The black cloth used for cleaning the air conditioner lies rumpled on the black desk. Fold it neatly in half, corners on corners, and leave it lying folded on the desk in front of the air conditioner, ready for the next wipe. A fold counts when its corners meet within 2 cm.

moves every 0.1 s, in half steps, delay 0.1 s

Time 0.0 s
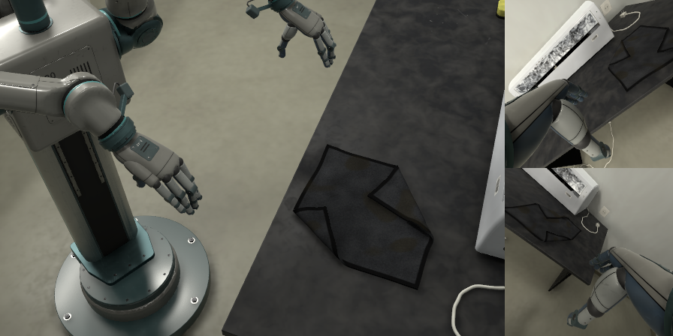C548 R452693415499600500592501461093t515490622i521603619m504605623r487605619l472601598e346622418 L521704521500600499408500540093t515510622i521397619m504395623r487394619l472398598e435614500

hold
R500504500 L500506500
R500518500e500518500 L500518500e500518500
R500536500e500536500 L500534500e499536498
R500548500e500544500 L500546500e500544500
R502550499e503542500 L500550500e504542502
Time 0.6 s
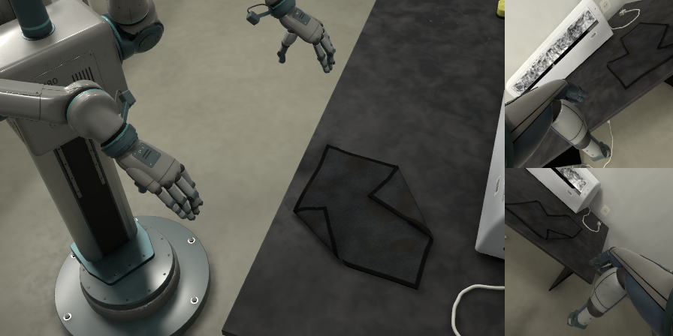C548 R452700415499600500592501461093t515490622i521603619m504605623r487605619l472601598e346629418 L521710521500600499408500540093t515510622i521397619m504395623r487394619l472398598e435620500

R500548500e503540500 L500550500e504540502
R500544500e500542500 L500544500e502542499
R500538500e500542500 L500538500e499542498
R500536500e497542500 L500534500e496542498
R500524500e496538501 L500524500e492538499
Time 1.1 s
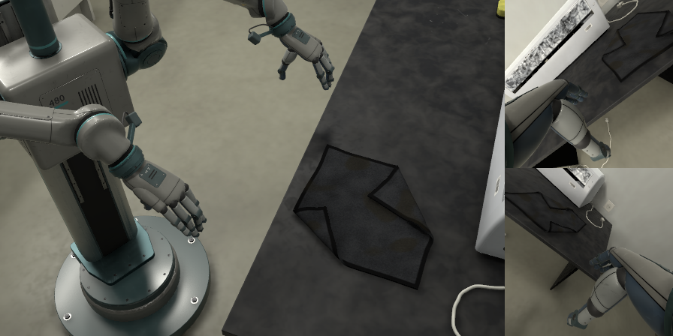C548 R452711415499600500592501461093t515490622i521603619m504605623r487605619l472601598e346638418 L521721521500600499408500540093t515510622i521397619m504395623r487394619l472398598e435629500

hold
hold
hold
hold
hold
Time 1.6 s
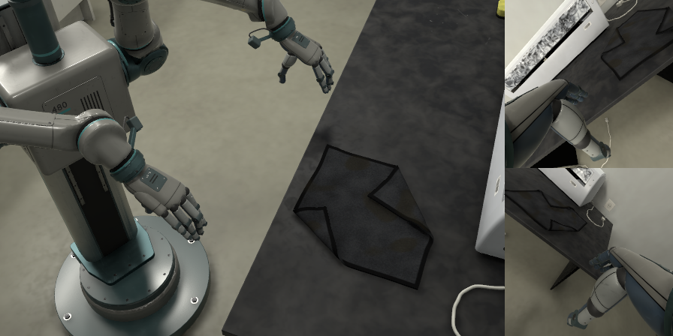C548 R452713415499600500592501461093t515490622i521603619m504605623r487605619l472601598e345642418 L521723521500600499408500540093t515510622i521397619m504395623r487394619l472398598e434634500

R505504497t500508500i500493502m500492500r500492500l500494503 L502502482500502500500t500492500i500507502m500508500r500508500l500506503
R510504490500498500500t500512500i500489503m500488500r500488500l500492504 L504504460500506500500t500488500i500511503m500512500r500512500l500508504
R515506487500496500500t500511500m500488500r500489500l500492504 L505504445500508500500t500489500m500512500r500511500l500508504
R517506486499496498500t500511500i500492502m500488500r500490499l501494503 L504506433500510500500t500489500i500508502m500512500r500510500l500506503e489508481
R518506484499496498500t500512500i500489501m500488500r500489500l501494503 L505506425500512500500t500488500i500511501m500512500r500511500l500506503e488500497
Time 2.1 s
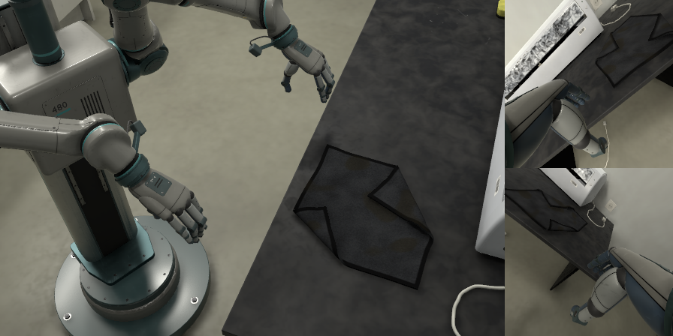C548 R455714413499600500593501463077t515501622i521593622m504593623r488594620l472594602e347643417 L522724512500600499410500544077t515499622i521407622m504407623r488406620l472406602e433635496

R520506483500496497500t500511500i500483501m500488500r500489500l501491503 L508504418500514500500t500489500i500517501m500512500r500511500l501509503e490498500
R523506481500494497500t500508500m500488500r500488500l500490503 L507504414500514500500t500492500m500512500r500510500l501510503e493496505
R524508478499494498500t500506500i500495500m500495500r500490500l500490503 L507506411500514500500t500494500i500512500m500512500r500511500l500510503e498502497
R525508477499494498500t500504500i500497500m500495500r500495500l500492502 L507506414499514498500t500496500i500505500m500505500r500510500l500510502e503502498
R528508477499494498500t500505500m500497500r500497500l500497501 L507506414499514498500t500495500i500504500m500505500r500506500l500504501e506502498
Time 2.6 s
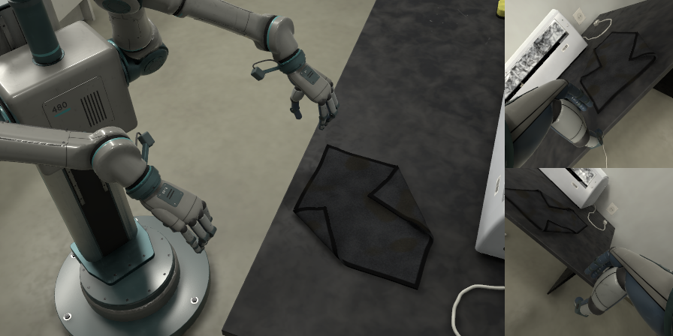C548 R461715408501600500594499467048t515515622i521577623m504578623r488577620l472581607e352647414 L523726489500600500416500555045t515485622i521426623m504425623r488422620l472419607e431636495

R526508479499494498500t500497500i500496500m500498500l500498500 L506506412500512500500t500493500m500502500r500503500l500504501e512500503
R525508480499496498500t501509498i500492499m500495499 L507508411500514500500t500501500i500503500l500503500e516502501
R523506481500496497500t500502500i500499500m500499500l500499500 L507506411499514498500t501491498i500508499m500504499e517508490
R520506483500496497500t500503500i500502500 L507506414500514500500t500497499i500501500m500501500e520508490
R517504483499496498500m500502500 L506504412500514500500t501487497i500504499m500503499e523510491
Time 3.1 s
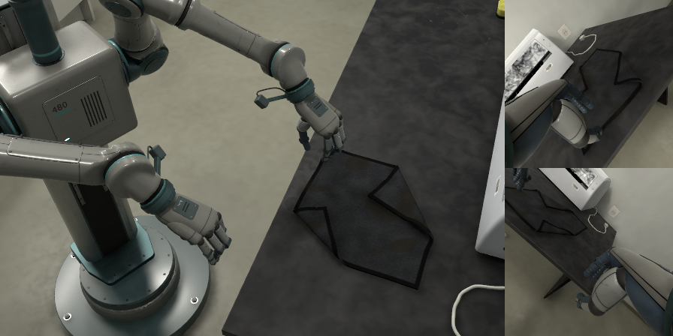C548 R468717402502600500596498472037t516521622i521572623m504573623r488576620l472577607e357652410 L525728465500600501424500565033t516478622i521432623m504429623r488427620l473426607e434637494

R515504487499496498500l500499500 L505508415498514501500t499500500i500495500m500498500l500501500e528510495
R515504490 L506516422497514500500t499502501l500502500e530514491
R513504491499498498500 L506524429499512498500e530520483
R510504490500498500500l501499500 L505536449
R509502491500498500500 L502544472500502500500
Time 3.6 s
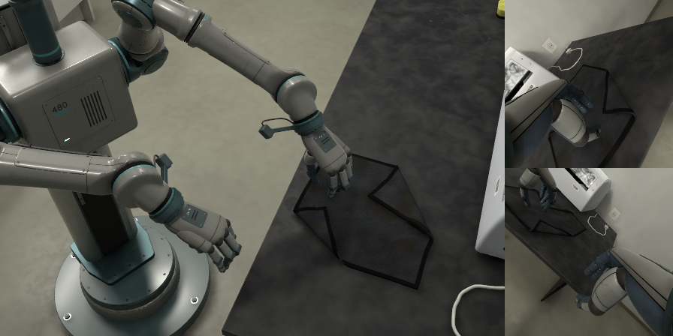C548 R472719399503600499597497475041t515520622i521575623m504575623r488576620l472576607e361656408 L526732444500600501433499574034t515477622i521428623m504428623r488427620l473428607e441641490

L499542488
L500534497
L500526500
L500520500
L500512500
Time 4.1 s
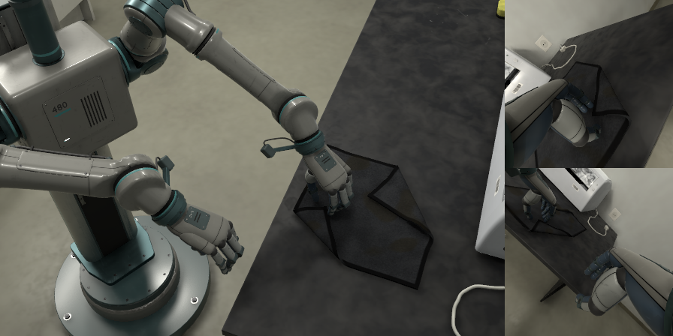C548 R473719398503600499597497476041t515520622i521575623m504575623r488576620l473576607e362656408 L526742441500600500433499574034t515477622i521428623m504428623r488427620l473428607e447645488

hold
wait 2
Li500500501m500500501
hold
L501508502t501500500
L501512502
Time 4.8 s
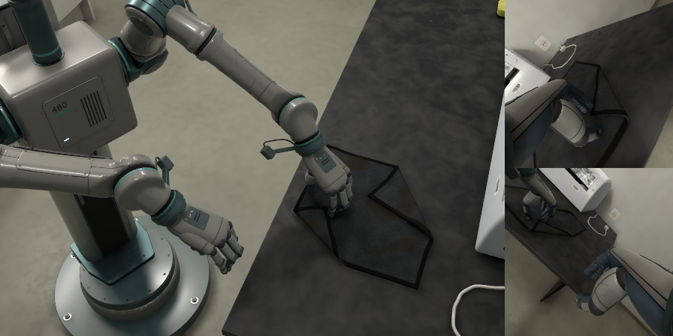C548 R472719398503600499597497475041t515520622i521575623m504575623r488576620l473576607e362656408 L526742441500600500433500574034t515477622i521428623m504428623r488427620l473428607e447645488

Lt501499500m500499500
L500512500
Li500499499
hold
hold
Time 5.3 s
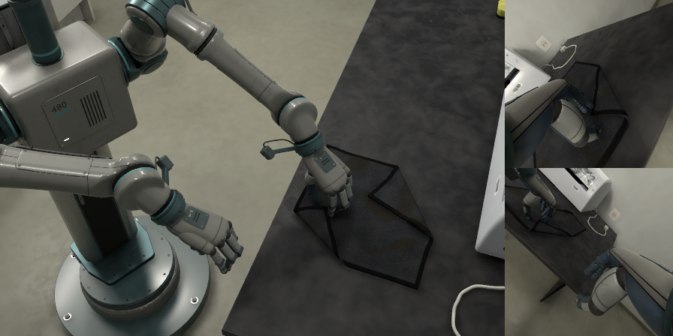C548 R472719398503600499597497475041t515520622i521575623m504575623r488576620l473576607e362656408 L526742441500600500433500574034t515477622i521428623m504428623r488427620l473428607e448645488

L502502499
L499494496m499498500
L488494487500502500500e490496500
L471494477e482492498
L457498471m500501500e478490501
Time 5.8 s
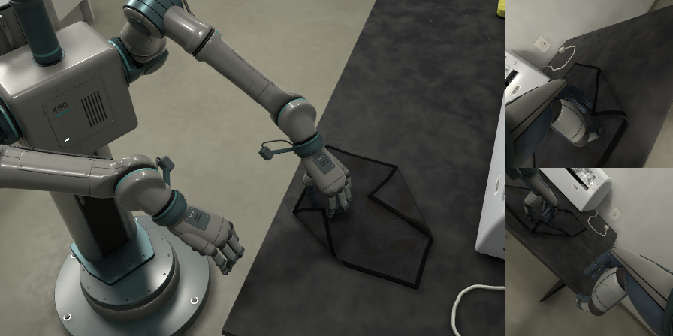C548 R473719398503600499597497475041t515520622i521575623m504575623r488576620l473576607e362657408 L525741439500600500433500574034t516476622i521428623m503427623r488427620l473428607e446645488

L451500466t499501500e474490501
L450498465m501501500e474490501
L450496465e474490501
L448496466e475492503
R504502502 L452492468e472494503
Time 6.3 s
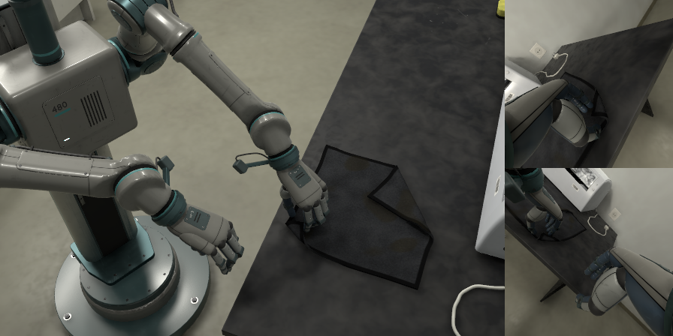C548 R473719398503600499597497475041t515520622i521575623m504575623r488576620l473576607e362656408 L511741430500600501433500574034t515477622i521428623m504428623r488427620l473428607e439642488

R518506514 L470466479e469488508
R537512530 L498442497e477484516
R555516549 L540454521498506501500e524484530
R568520560 L576480541498510501500e571492538
R579526566 L596498552501512502500e592500542
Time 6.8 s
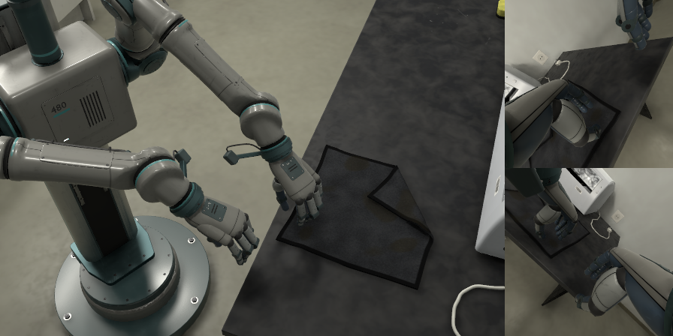C548 R481721406503600499597497475041t515520622i521575623m504575623r488576620l473576607e369656411 L511731430500600500435500576034t515477622i521428623m504428623r488427620l473428607e436639491

R582528569 L600504554501512502500e585512533
R579528569 L597504553500512500500e576520524
R573534564500500497500 L591506551500510500500e571524523
R555550546 L575520542500508500500e561528513
R535562529 L557536531499506498500e551530505
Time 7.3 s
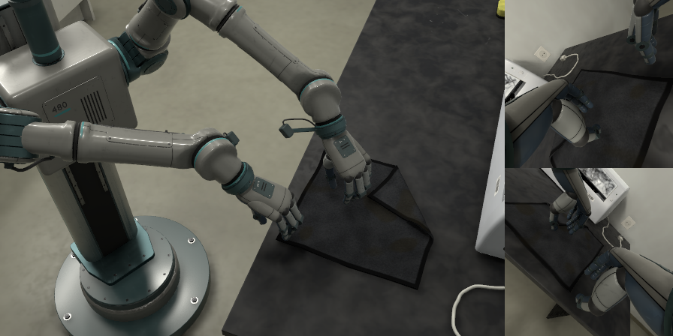C548 R503732424503600499597497476041t515520622i521575623m504575623r488576620l473576607e393664424 L539733444499600500444499583034t515477622i521428623m504428623r488427620l473428607e461644500

R515558511 L529542513e538524505
R504546502 L508540504e523516505
R500534500 L498530501e515512504
R499522498 L499518498500500500500e510506503
R499512498 L499510498
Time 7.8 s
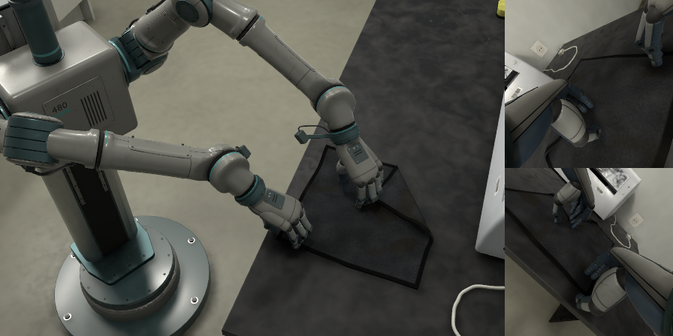C548 R505743426503600499597496476041t515520622i521575623m504575623r488576620l473576607e397668425 L543742446500600500445500584034t515477622i521428623m504428623r488427620l473428607e467648501

Lt500499500i500498500r500504500l500501500
Lt501494499i500501500m500501500r500505500l500502500
Lt501489498i500503500m500502500
hold
Li500503500m500502500l500501500
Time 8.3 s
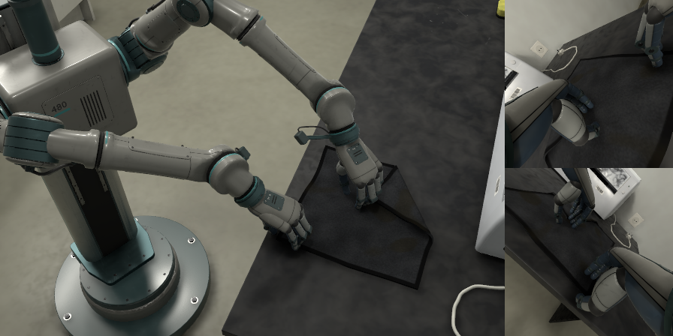C548 R505743426504600499597496475040t515520622i521575623m504575623r488576620l473576607e397668425 L543742446500600500446500584025t515469620i521429623m504429622r488431620l473430607e468648501

Rt499500500 Lt500498500m500502500r500502500l500503501
Rm500500501 Lt500501500m500502500r500503500
Lt500502501
Lt500503501l500502500
Lt500503501i500499500
Lt500503501r500502499
hold
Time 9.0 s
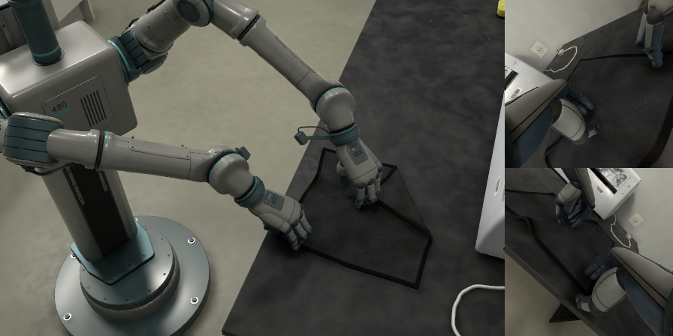C548 R505743426504600499597496475040t515520622i521575623m504575623r488576620l473576607e397668425 L543742446500600500446501584024t515470621i521430622m504432622r488435619l473434608e468648501

hold
R500508500m500500499 L500500500t500502501
L504496502
L523496505500494500500t500502500
L545498507500486500500t500501500
L561500510501482502500
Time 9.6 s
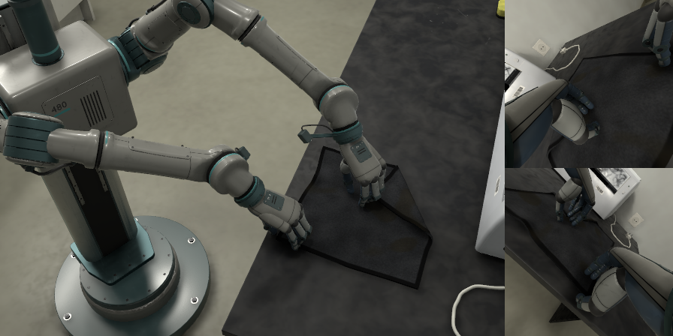C548 R505743426504600499597496475040t515520622i521575623m504575622r488576620l473576607e397668425 L546741447500600500443500582026t515472622i521430623m504432622r488436619l473434608e468649500

L568502513502480499500
L571502513502478499500t500505500i500498500m500496500r500492500l500492500e523538481
L571500513499478498500
L572500515499478498500
Rm500499501 L572500515500478500500
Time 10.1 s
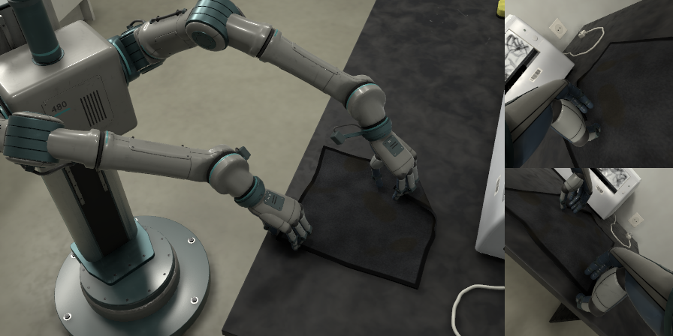C548 R505743426504600499597496475040t515520622i521575623m504575622r488576620l473576607e397668425 L566741451499600500427500568033t515477622i521428623m504428622r488428619l473426608e475662493

L573498512500478500500
L573498512500478497500
Rt499500501 L571498513500478497500
L565494512498480497500
L540470511494488492500
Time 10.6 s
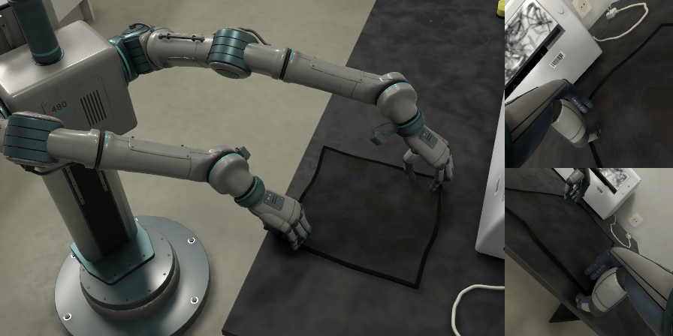C548 R505743426504600499597496475040t515520622i521575623m504575623r488576620l473576607e397668425 L583740454499600500415499553034t515477622i521428623m504428622r488428619l473426608e482677492

L509444513493496487500
R499510498m500501499 L468446521496498491500
R499510498 L437472535
L418488544500496500500
L409494548501496502500
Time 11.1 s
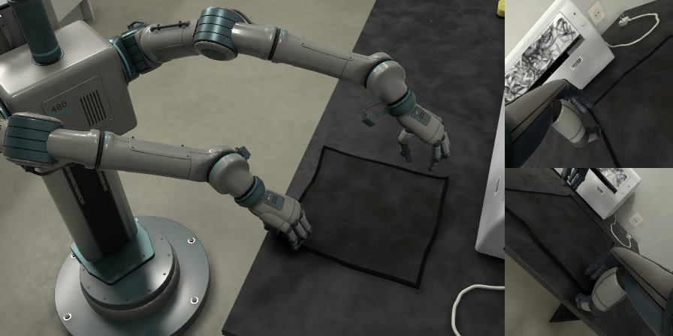C548 R505743426503600500597496475040t515520622i521575623m504575622r488576620l473576607e398668425 L575730462506600496413507548034t515477622i521428623m504428622r488428619l473426608e472659493

L405496549502498503500
L403496550502498503500e432426529
L403496550502496503500e432434536
Rt499499500 L405496549e434442538
L405496549502498506500e433448541
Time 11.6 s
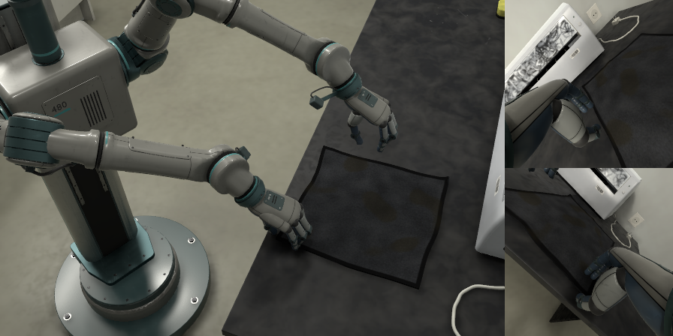C548 R505743426503600500597497475040t515520622i521575623m504575622r488576620l473576607e397669425 L552728475506600497411506546034t515477622i521428623m504428622r488428619l473426608e457642499

L405498546502498506500
Rm500500501 L417506542
Rt500499500 L431518535502498503500
L456532521e487490527
L481538508e514500520
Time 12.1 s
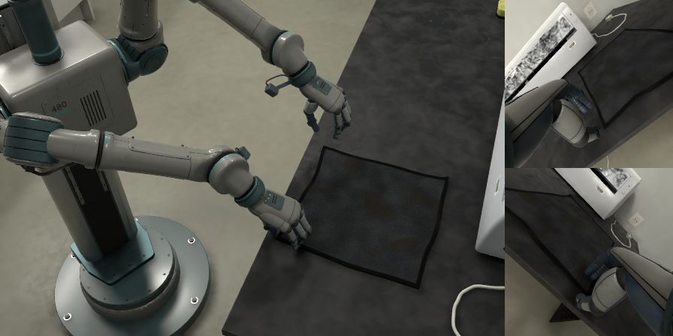C548 R505743426504600499597496475040t515520622i521575623m504575623r488576620l473576607e397668425 L529730486504600499410504544034t515477622i521428623m504428622r488428619l473426608e441630513

L497530502e520504508
L500516500e510502500
hold
Rm500501500
hold
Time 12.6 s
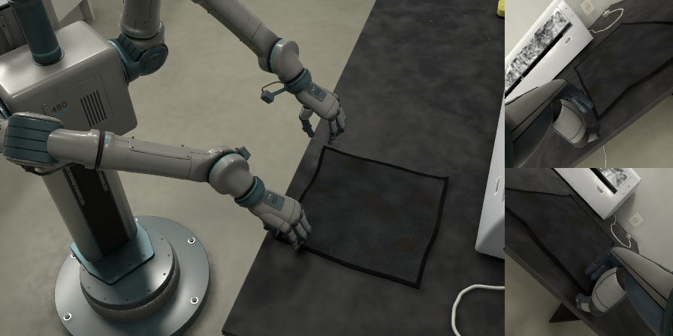C548 R505743426504600499597496475040t515520622i521575623m504575623r488576620l473576607e397668425 L529734487503600499410503544034t515477622i521428623m504428622r488428619l473426608e444631514

hold
L503500498
L505502497
hold
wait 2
Rt499499501m500501500 L510510490t500503500i500497500m500497500r500497500l500497500
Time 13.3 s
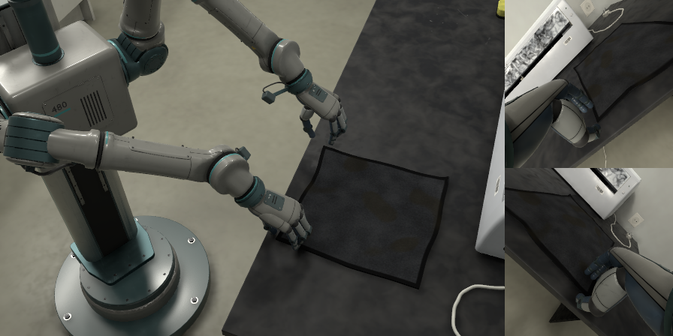C548 R505743426504600499597496475040t515520622i521575623m504575623r488576620l473576607e397668425 L529734487503600499410503544034t515477622i521428623m504428622r488428619l473426608e444631514

L519520482
L522528479
L519530482
L513528488
L507524495
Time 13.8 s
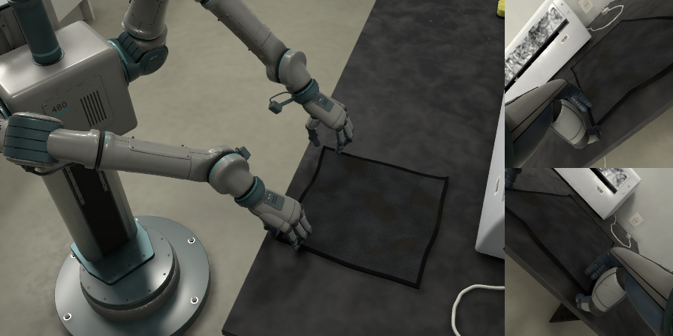C548 R505743426504600499597496475040t515520622i521575623m504575623r488576620l473576607e397668425 L533740483503600499410503544040t515480622i521425623m504425622r488425619l473423607e451633514

L502514499
L499506498
Lm500500501
Lt501501501i500500501
Rt500504500i500495500m500495500r500495500l499491501 Lt501496501i500503501m500504501r500504500l500505500
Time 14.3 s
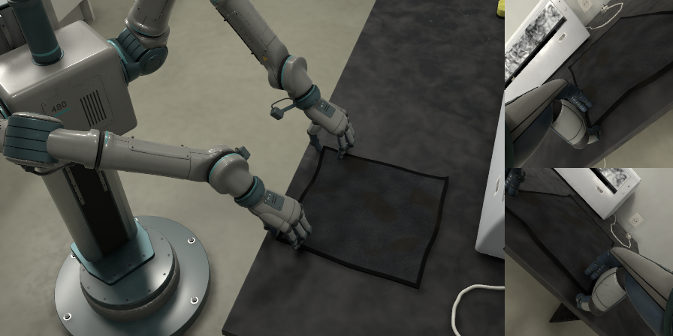C548 R505743426504600499597496475040t515521622i521575623m504576623r488576620l473576607e397668425 L533742482503600499410504544039t514479621i521425623m504425622r488425619l473423607e457634521

Rt500505500 L502508499i500504500m500505500
R502508499i500495500m500495500r500495500 Li500509500m500506500r500504500
Rt500505500i500495500m500495500r500495500 Lt501495500i500510500m500506500r500504500l500507500
Rt500505500i500495500m500495500r500495500l500495500 L503510500t501495500m500505500r500504500l500508500
Rt500505500i500495500m500495500r500495500l500491499 Li500508499m500505500r500504500
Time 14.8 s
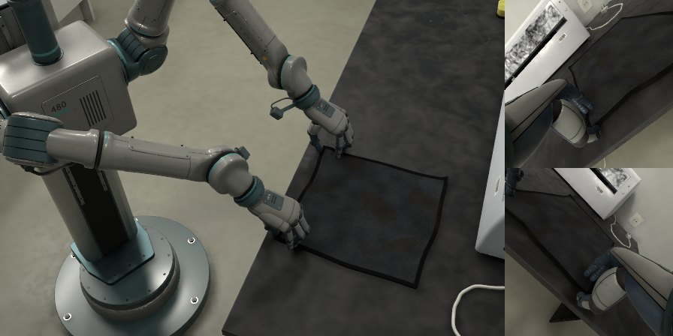C548 R505743426504600499597496475031t515523622i521569623m504569623r488569620l472567608e398668425 L533742482503600499410504544031t514478622i521433623m504432623r488430619l473430607e457634521

Rt500506500i500494500m500495500r500494500l500490499 Lt501494500i500507499m500506500r500504500l500505500
Rt500506500i500494500m500495500r500495500 Lm500505500r500504500
Rt500506500i500494499m500495500r500495500 Lt501493500i500505499m500505500r500504500l500503500
Rt500506500i500495499m500495500r500494500 Li500505499m500505500r500504500l500503500
Rt500506499i500496499m500495500r500495500 Lt502492500m500505500r500504500
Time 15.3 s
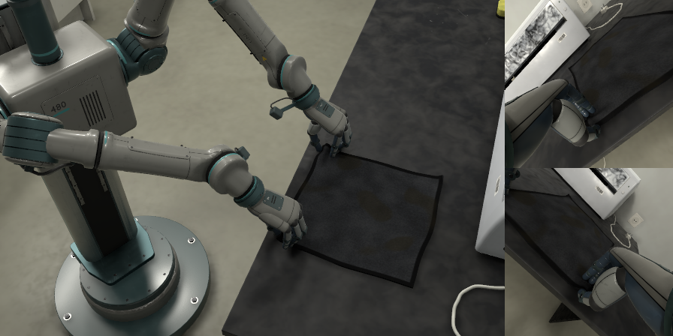C548 R505743426504600499597496475018t515529623i521562623m504563623r488562620l472556607e398668425 L533742482503600499410503544022t513477622i521441622m504439623r488436619l473437607e456634520

Rt500507500i500498500m500495500r500494500 Lt502491499i500504499m500505500r500504500l500502500
Rt500507499m500494500r500494500 Li500504499m500505500r500504500l500502500
Rt500505500i500501500m500495500r500494500l501504501 Lt502490499i500504499m500505500r500504500l499502500
Rt500506499i500497499m500494499r500494500 Li500504499m500505500r500504500l499502500
R502508499t500506500i500495499r500495500 Lt501492500i500504499m500505500r500504500l500503500
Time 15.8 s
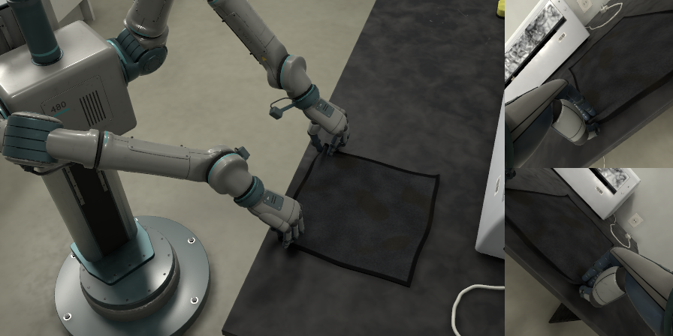C548 R505743426504600499597496475007t515536623i521559622m504557624r488553620l472557607e398668425 L533742482503600499410503544011t514473622i521448620m504447623r488442619l473441607e456634519

R502506499t499507499i500496499m500499499 L506508498t501492499m500504500r500504500
R503494498t499502499i500501500 L507496500t501491499r500504500l500503500
R505478497i500496499 L510480497t501490499m500502500r500504500l500504499
R510464493i500495499 L515462494t501491498i500503499m500502499r500506500l500506499
R513456493 L513454493t503479492i499509496m500507497l500505499
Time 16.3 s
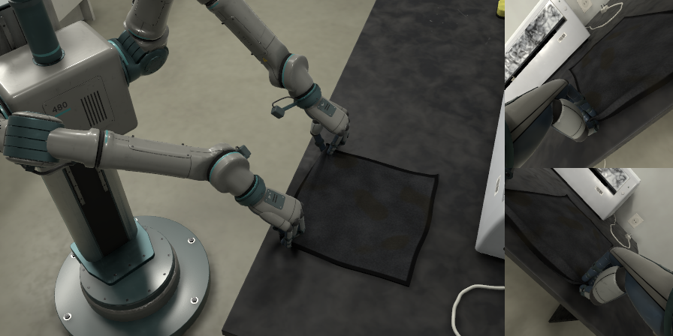C548 R506740425503600499597497475004t515537623i521556622m504556623r488548620l473560608e397668425 L535739482503600499410503544003t514468623i521449620m504450624r488449619l473446607e449635508

R508472497i500495498 L507470495t504469485i498516493m501511495
Ri500495498 L503492498t505466482i498518491m501512494
Lt505467483
Ri499506502 Lt505466483
hold
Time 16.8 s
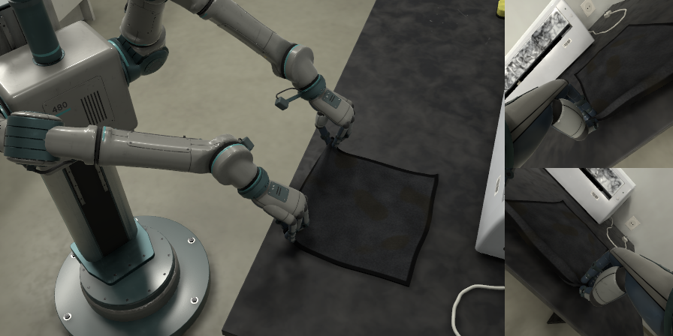C548 R507735425503600499597496476003t515536623i522553620m504556623r488548620l473560608e397668426 L536734481503600499410503544000t515466622i521450620m506451624r488453619l473450606e446635503

R500500500
Ri500497500 L498500501
hold
hold
Ri500495499
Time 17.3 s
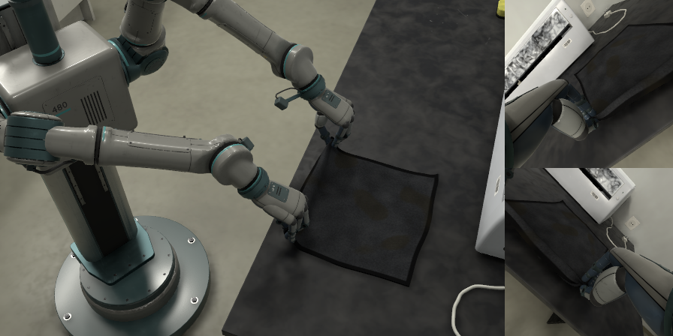C548 R507735425504600499597496475004t515538622i521557622m504556623r488548620l473560608e397668426 L536734481503600499410503544001t515466622i521449620m507451624r488453619l473450606e446635503

Ri500495499
hold
Ri500495499
R495496506t501508497i499497499m500498499l500498500 L493496507
R484486522t502520492i499491497m500495498l500497500 L482486523e483484524
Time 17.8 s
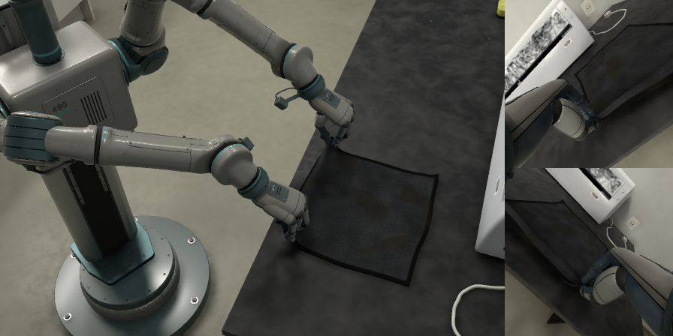C548 R507735425503600499597496475002t515537623i522552620m504556623r488548620l473560608e397667426 L535734481503600499410503544001t515466622i521449620m507451624r488453619l473450606e445635504

R472476537t504530485i498486494m501491496e478464504 L470476541e468478535
R463468548t505532483i498484493m501491496l500497500 L460470554e454480521
R458468555t505532483m501491496 L454468560500500503500e442488498
R456468556i497483492m500490496 L453468561503500508500e442496485
R456474556l500499500 L455472561508500514500e453502482
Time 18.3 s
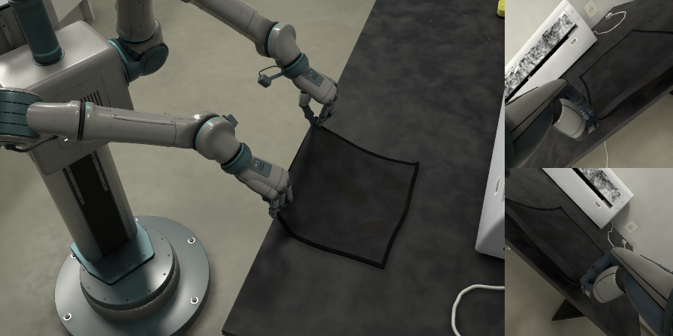C548 R499728436504600499597496475000t515543621i523549619m504555623r488548620l472556607e391657428 L526727494502600499410502544001t515466622i521449620m507451624r488453619l473450606e436631508

R458476558t505528484m501488495l500499500 L457476560508500519500
R461480552i498485493 L462480557508500519500
R468484541l500498500 L469482547508500514500
R478488528 L478488531505500511500
R489494513t505529484 L490496514
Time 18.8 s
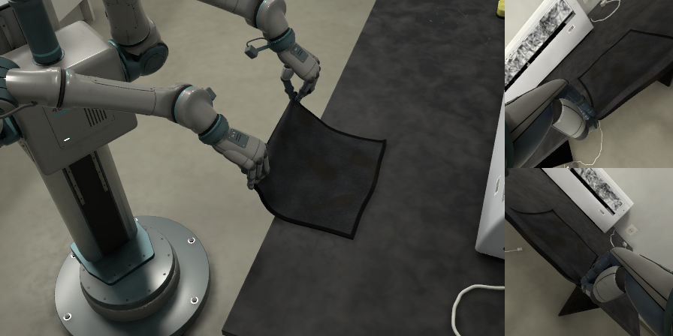C548 R488722449504600499597496475000t515544621i522549619m504555624r488548620l472554607e384645435 L515721508489599505411488544001t515466623i521450620m507451624r488453619l473450606e426631505

Rl501498500 L498500504
hold
Ri497485492m500487494
Rt505529483
Re502506489
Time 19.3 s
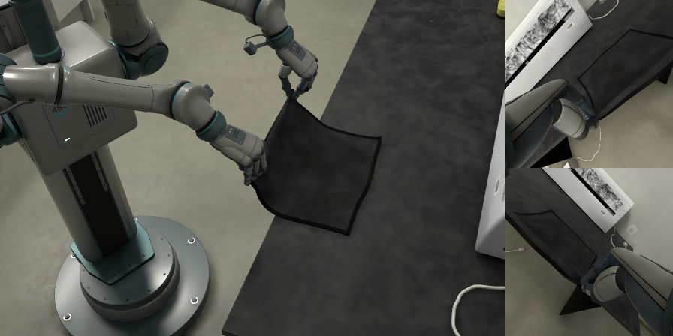C548 R488722450504600499597496475000t514544621i522549619m503555624r488548620l473552607e383644436 L515721509488599506411486544001t515466623i521450620m507451624r488453619l473450606e426631504

Re502518469
Re503530453
Re504540448
Re506546447
Re507548451
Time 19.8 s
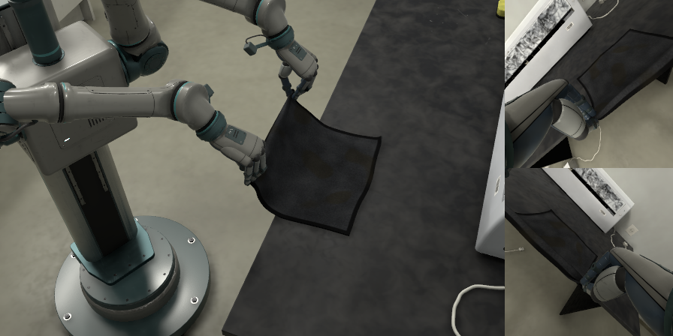C548 R488722450504600499597496475000t513546621i522549619m501555624r488548620l473552607e383650427 L515721509487599506411486544001t515466623i521450620m507451624r488453619l473450606e426631504

R500502500e508552453
R514502492499500496500e511546467 L516500496
R536498482497498490500e515532487 L538498488500498497500
R557498474496498484500e520526498 L559498480498498494500e540504498
R570500467495498479500 L572500473497498492500e552506500
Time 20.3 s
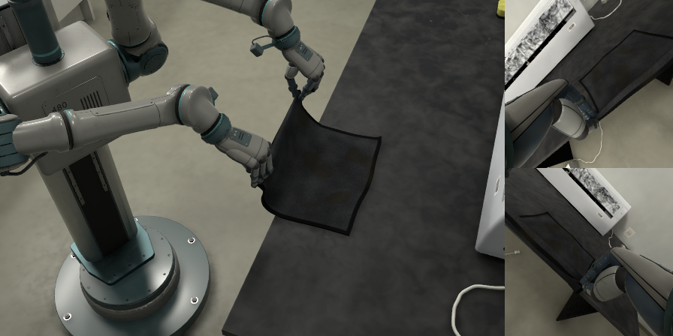C548 R493721448509600498597491476000t513546621i522549619m501555624r488548620l473552607e386662418 L520721507489599506411487543001t515466623i521450620m507451624r488453619l473450606e429632504

R573506465495496476500 L576506472497496492500e559510497
R573516465495496476500 L576514472497496492500
R573528465494498477500 L573526472497498492500
R570540467495498479500i497484492 L570538474497498492500
R564546469495498479500 L565544478497498492500
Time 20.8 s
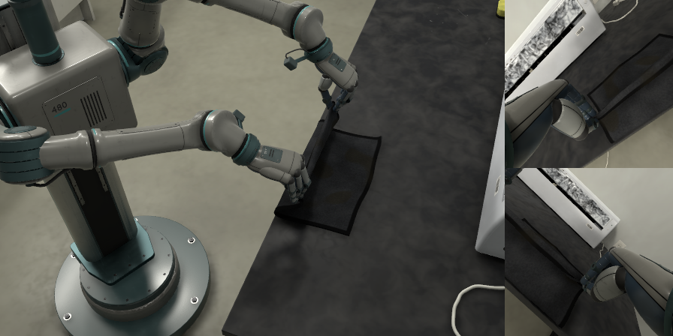C548 R513726439528596494594471480000t514546621i522550619m501555624r488548620l473552607e394671419 L540725499494600502409494541001t515466623i521450620m507451624r488453619l473450606e444635502

R558548471495498479500e530556508 L561546478497498492500e560522508
R549542475496498484500e526562506 L552540483497498492500e553522512
R539536479496498488500e520554508 L541534488498498494500e540520508
R526522484497500490500 L525520494e525512504
L510506497e511504505
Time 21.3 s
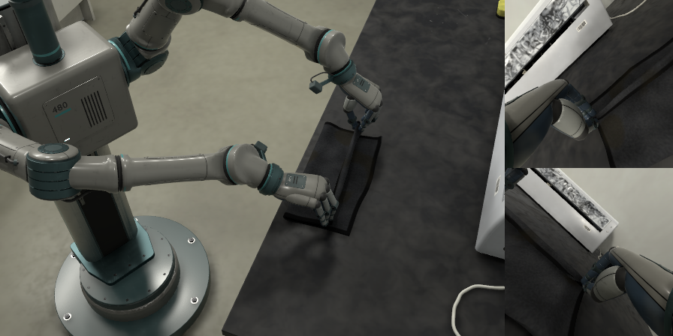C548 R528737433542590492589457483000t513546621i521551620m501555624r488548620l473552607e402686422 L554736493499600500408499540001t515466622i521449620m507450624r488453619l473450606e460642502

hold
hold
L501500504
hold
hold
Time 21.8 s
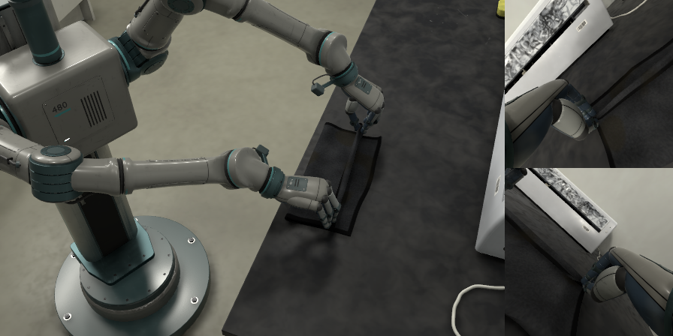C548 R528737433543590492588456483000t513546621i521551620m501555624r488548620l473552607e402687422 L554736493499600500408499540001t515466622i521449620m507450624r488453619l473450606e461642503

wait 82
Rt506526484i498484492 Lt504468484m498511494
Rt504516490i499491496m503493496r499505501l499504501 Lt503476489i499510496m497505496r499494501l499495501
Rt502495499i500506502m502505499r499514501l499510501 Lt501494497i500494502m498492499r499487501l498489502
Rt501480502i501515503m501515501r499522501l498517501 Lt500507499i500484503m500482499r500482501l499483502
Rt501478502i501516502m501513499r500515499l500515501 Lt500509500m501482500l500487501
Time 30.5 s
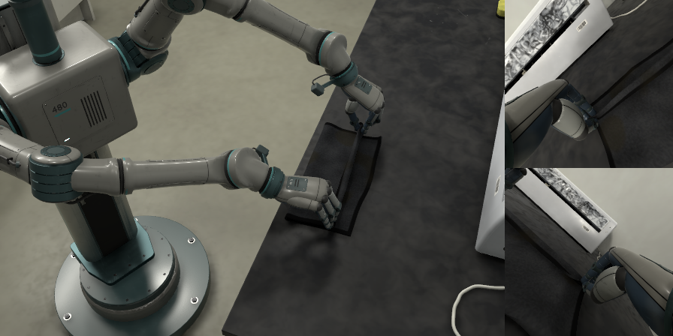C548 R528737432543590491588456482000t514544620i522553621m503557623r487556621l472558608e402687422 L554736493499600500408500540003t515465622i521446621m504446623r487444620l471443608e461642503

Ri499515502m501510499r501508499 Lt500512500i500484501m500486499r501493499l501489500
Rt500493500i498507500r501503499 Lt500506500i500493500m500495499r500494499
Rt500499500m500501500l501502500 Lt500502500i500497500m500499500l501496500
Rt500501500i500500499 Lt500499500i500501499
Rl500501500 Lr500499500
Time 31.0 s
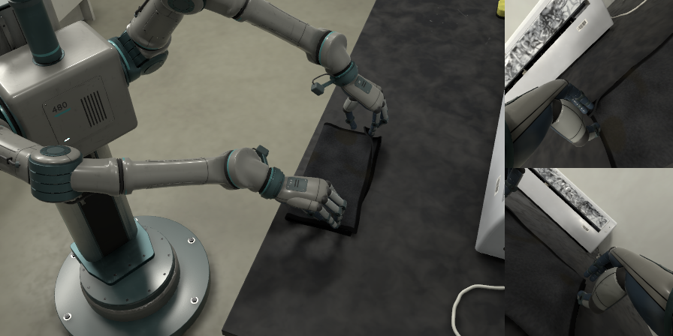C548 R528737432543590491588456482029t515525622i521569623m504570623r487569620l473571608e402687422 L554736494499600500408500540030t515475622i521430623m504431623r487431619l472429608e461642503

hold
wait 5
R504500499 L503500498
R515500494 L515500494
R528502487 L530502491
R534502483499500496500 L541506488
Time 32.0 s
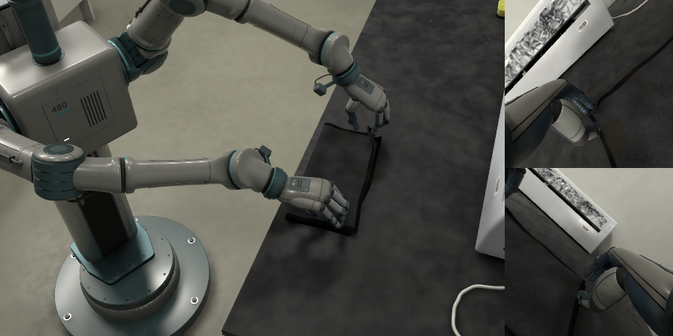C548 R530737431543590491588456483029t515526622i521569623m504570623r487569620l472571608e403687424 L556736493499600500408500540028t515474622i521431623m504431623r487430619l473428608e461643502

R536504484499500491500 L542510487
R534504486496500488500 L539514486
R531506485498500487500 L535516487
R525514487497500490500 L529520489
R519520492 L520522493
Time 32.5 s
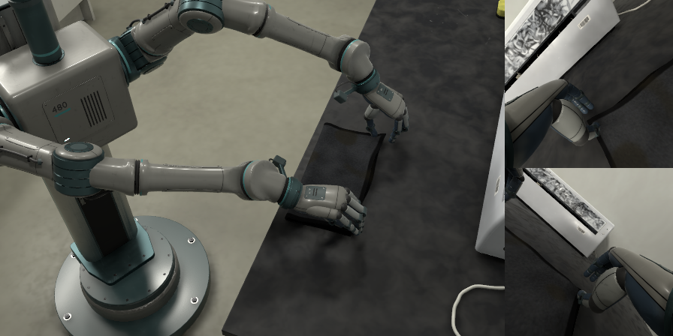C548 R539738427550586490584449483029t515526622i521569623m504570623r487569620l472571608e408694431 L567739489499600500408499540028t515474622i521431623m504431623r487430619l473428608e469651498

R510512497 L509516496
R502502499 L502502499
R497484500 L498482501e491488504
R494464499t500498501 L495462503t500500501e482480503
R484444502 L485444506e470472499
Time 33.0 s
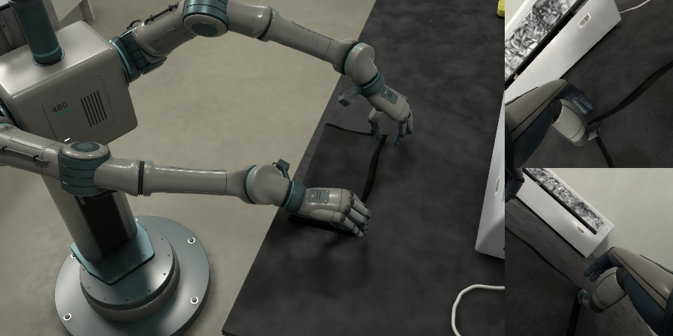C548 R541738427551585490584448484028t515527622i521569623m504570623r487569620l472571608e410696434 L568739488499600500408499540028t515474622i521431623m504431623r487430619l473428608e471653498

R471432504 L471432511e457464499
R451432503 L455432520e446456504
R436436507e442444433 L441436525e436452507
R427438508e436448438 L432440529e430454509
R427442508 L432442529e430460509
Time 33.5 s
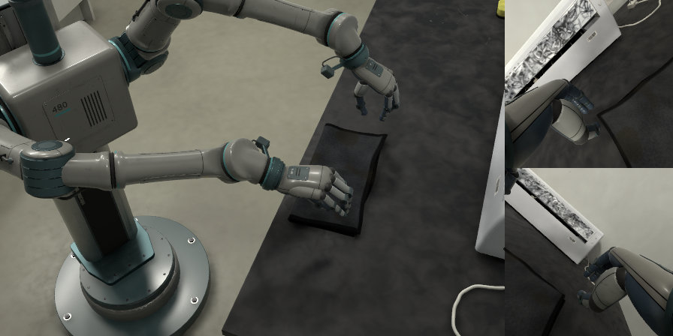C548 R529720428552585489583447484029t515526622i521569623m504570623r487569620l472571608e400682421 L557722493500600500408500540028t515474622i521431623m504431623r487430619l473428608e459643499

R433448509 L439448529e434468508
R440454509 L446454524e440474506
R452466505 L455462520
R465474503 L466472514
R482486503 L483486507
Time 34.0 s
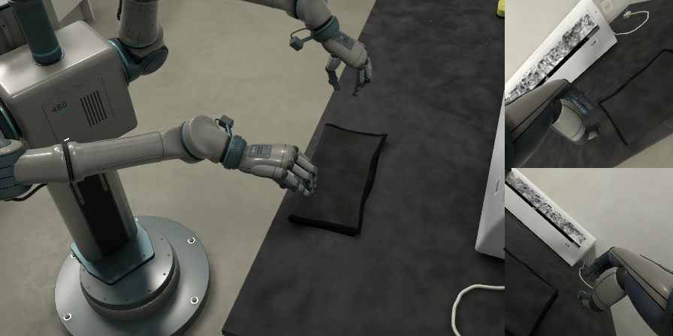C548 R512708430552585489583447484029t515526622i521569623m504570623r487569620l472571608e386671411 L542709500500600500408500540028t515474623i521431623m504431623r487430619l473428608e442635502

R496496501
R500502500500500500500
hold
hold
hold
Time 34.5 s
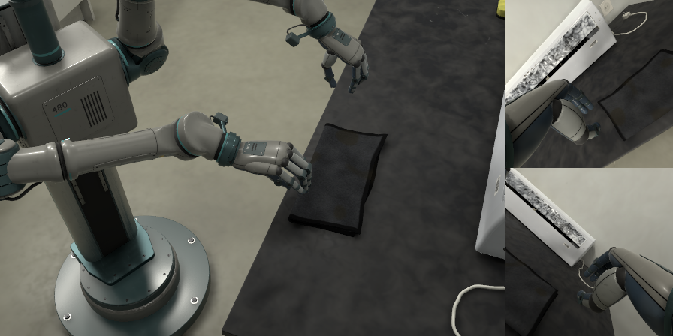C548 R511706430552585489583447484029t515526622i521569623m504570623r487569620l472571608e383669410 L541708501500600500408499540028t515474623i521431623m504431623r487430619l473428608e439634502

hold
L500500500
hold
hold
hold
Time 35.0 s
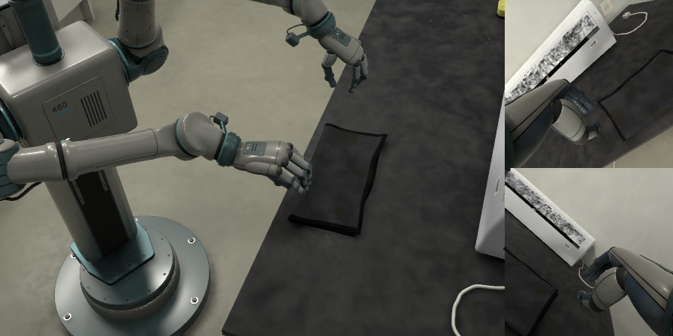C548 R511706430552585489583447484029t515526622i521569623m504570623r487569620l472571608e383669410 L541708501499600500408499540028t515474623i521431623m504431623r487430619l473428608e439634501

hold
hold
hold
hold
hold
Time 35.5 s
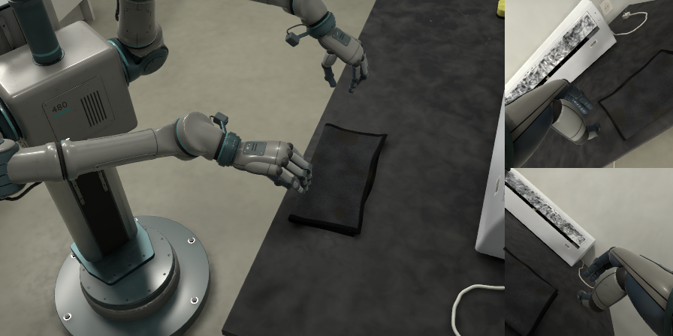C548 R511707430552585489583447484029t515526622i521569623m504570623r487569620l472571608e383669410 L541708501499600500408499540028t515474623i521431623m504431623r487430619l473428608e439634501

done
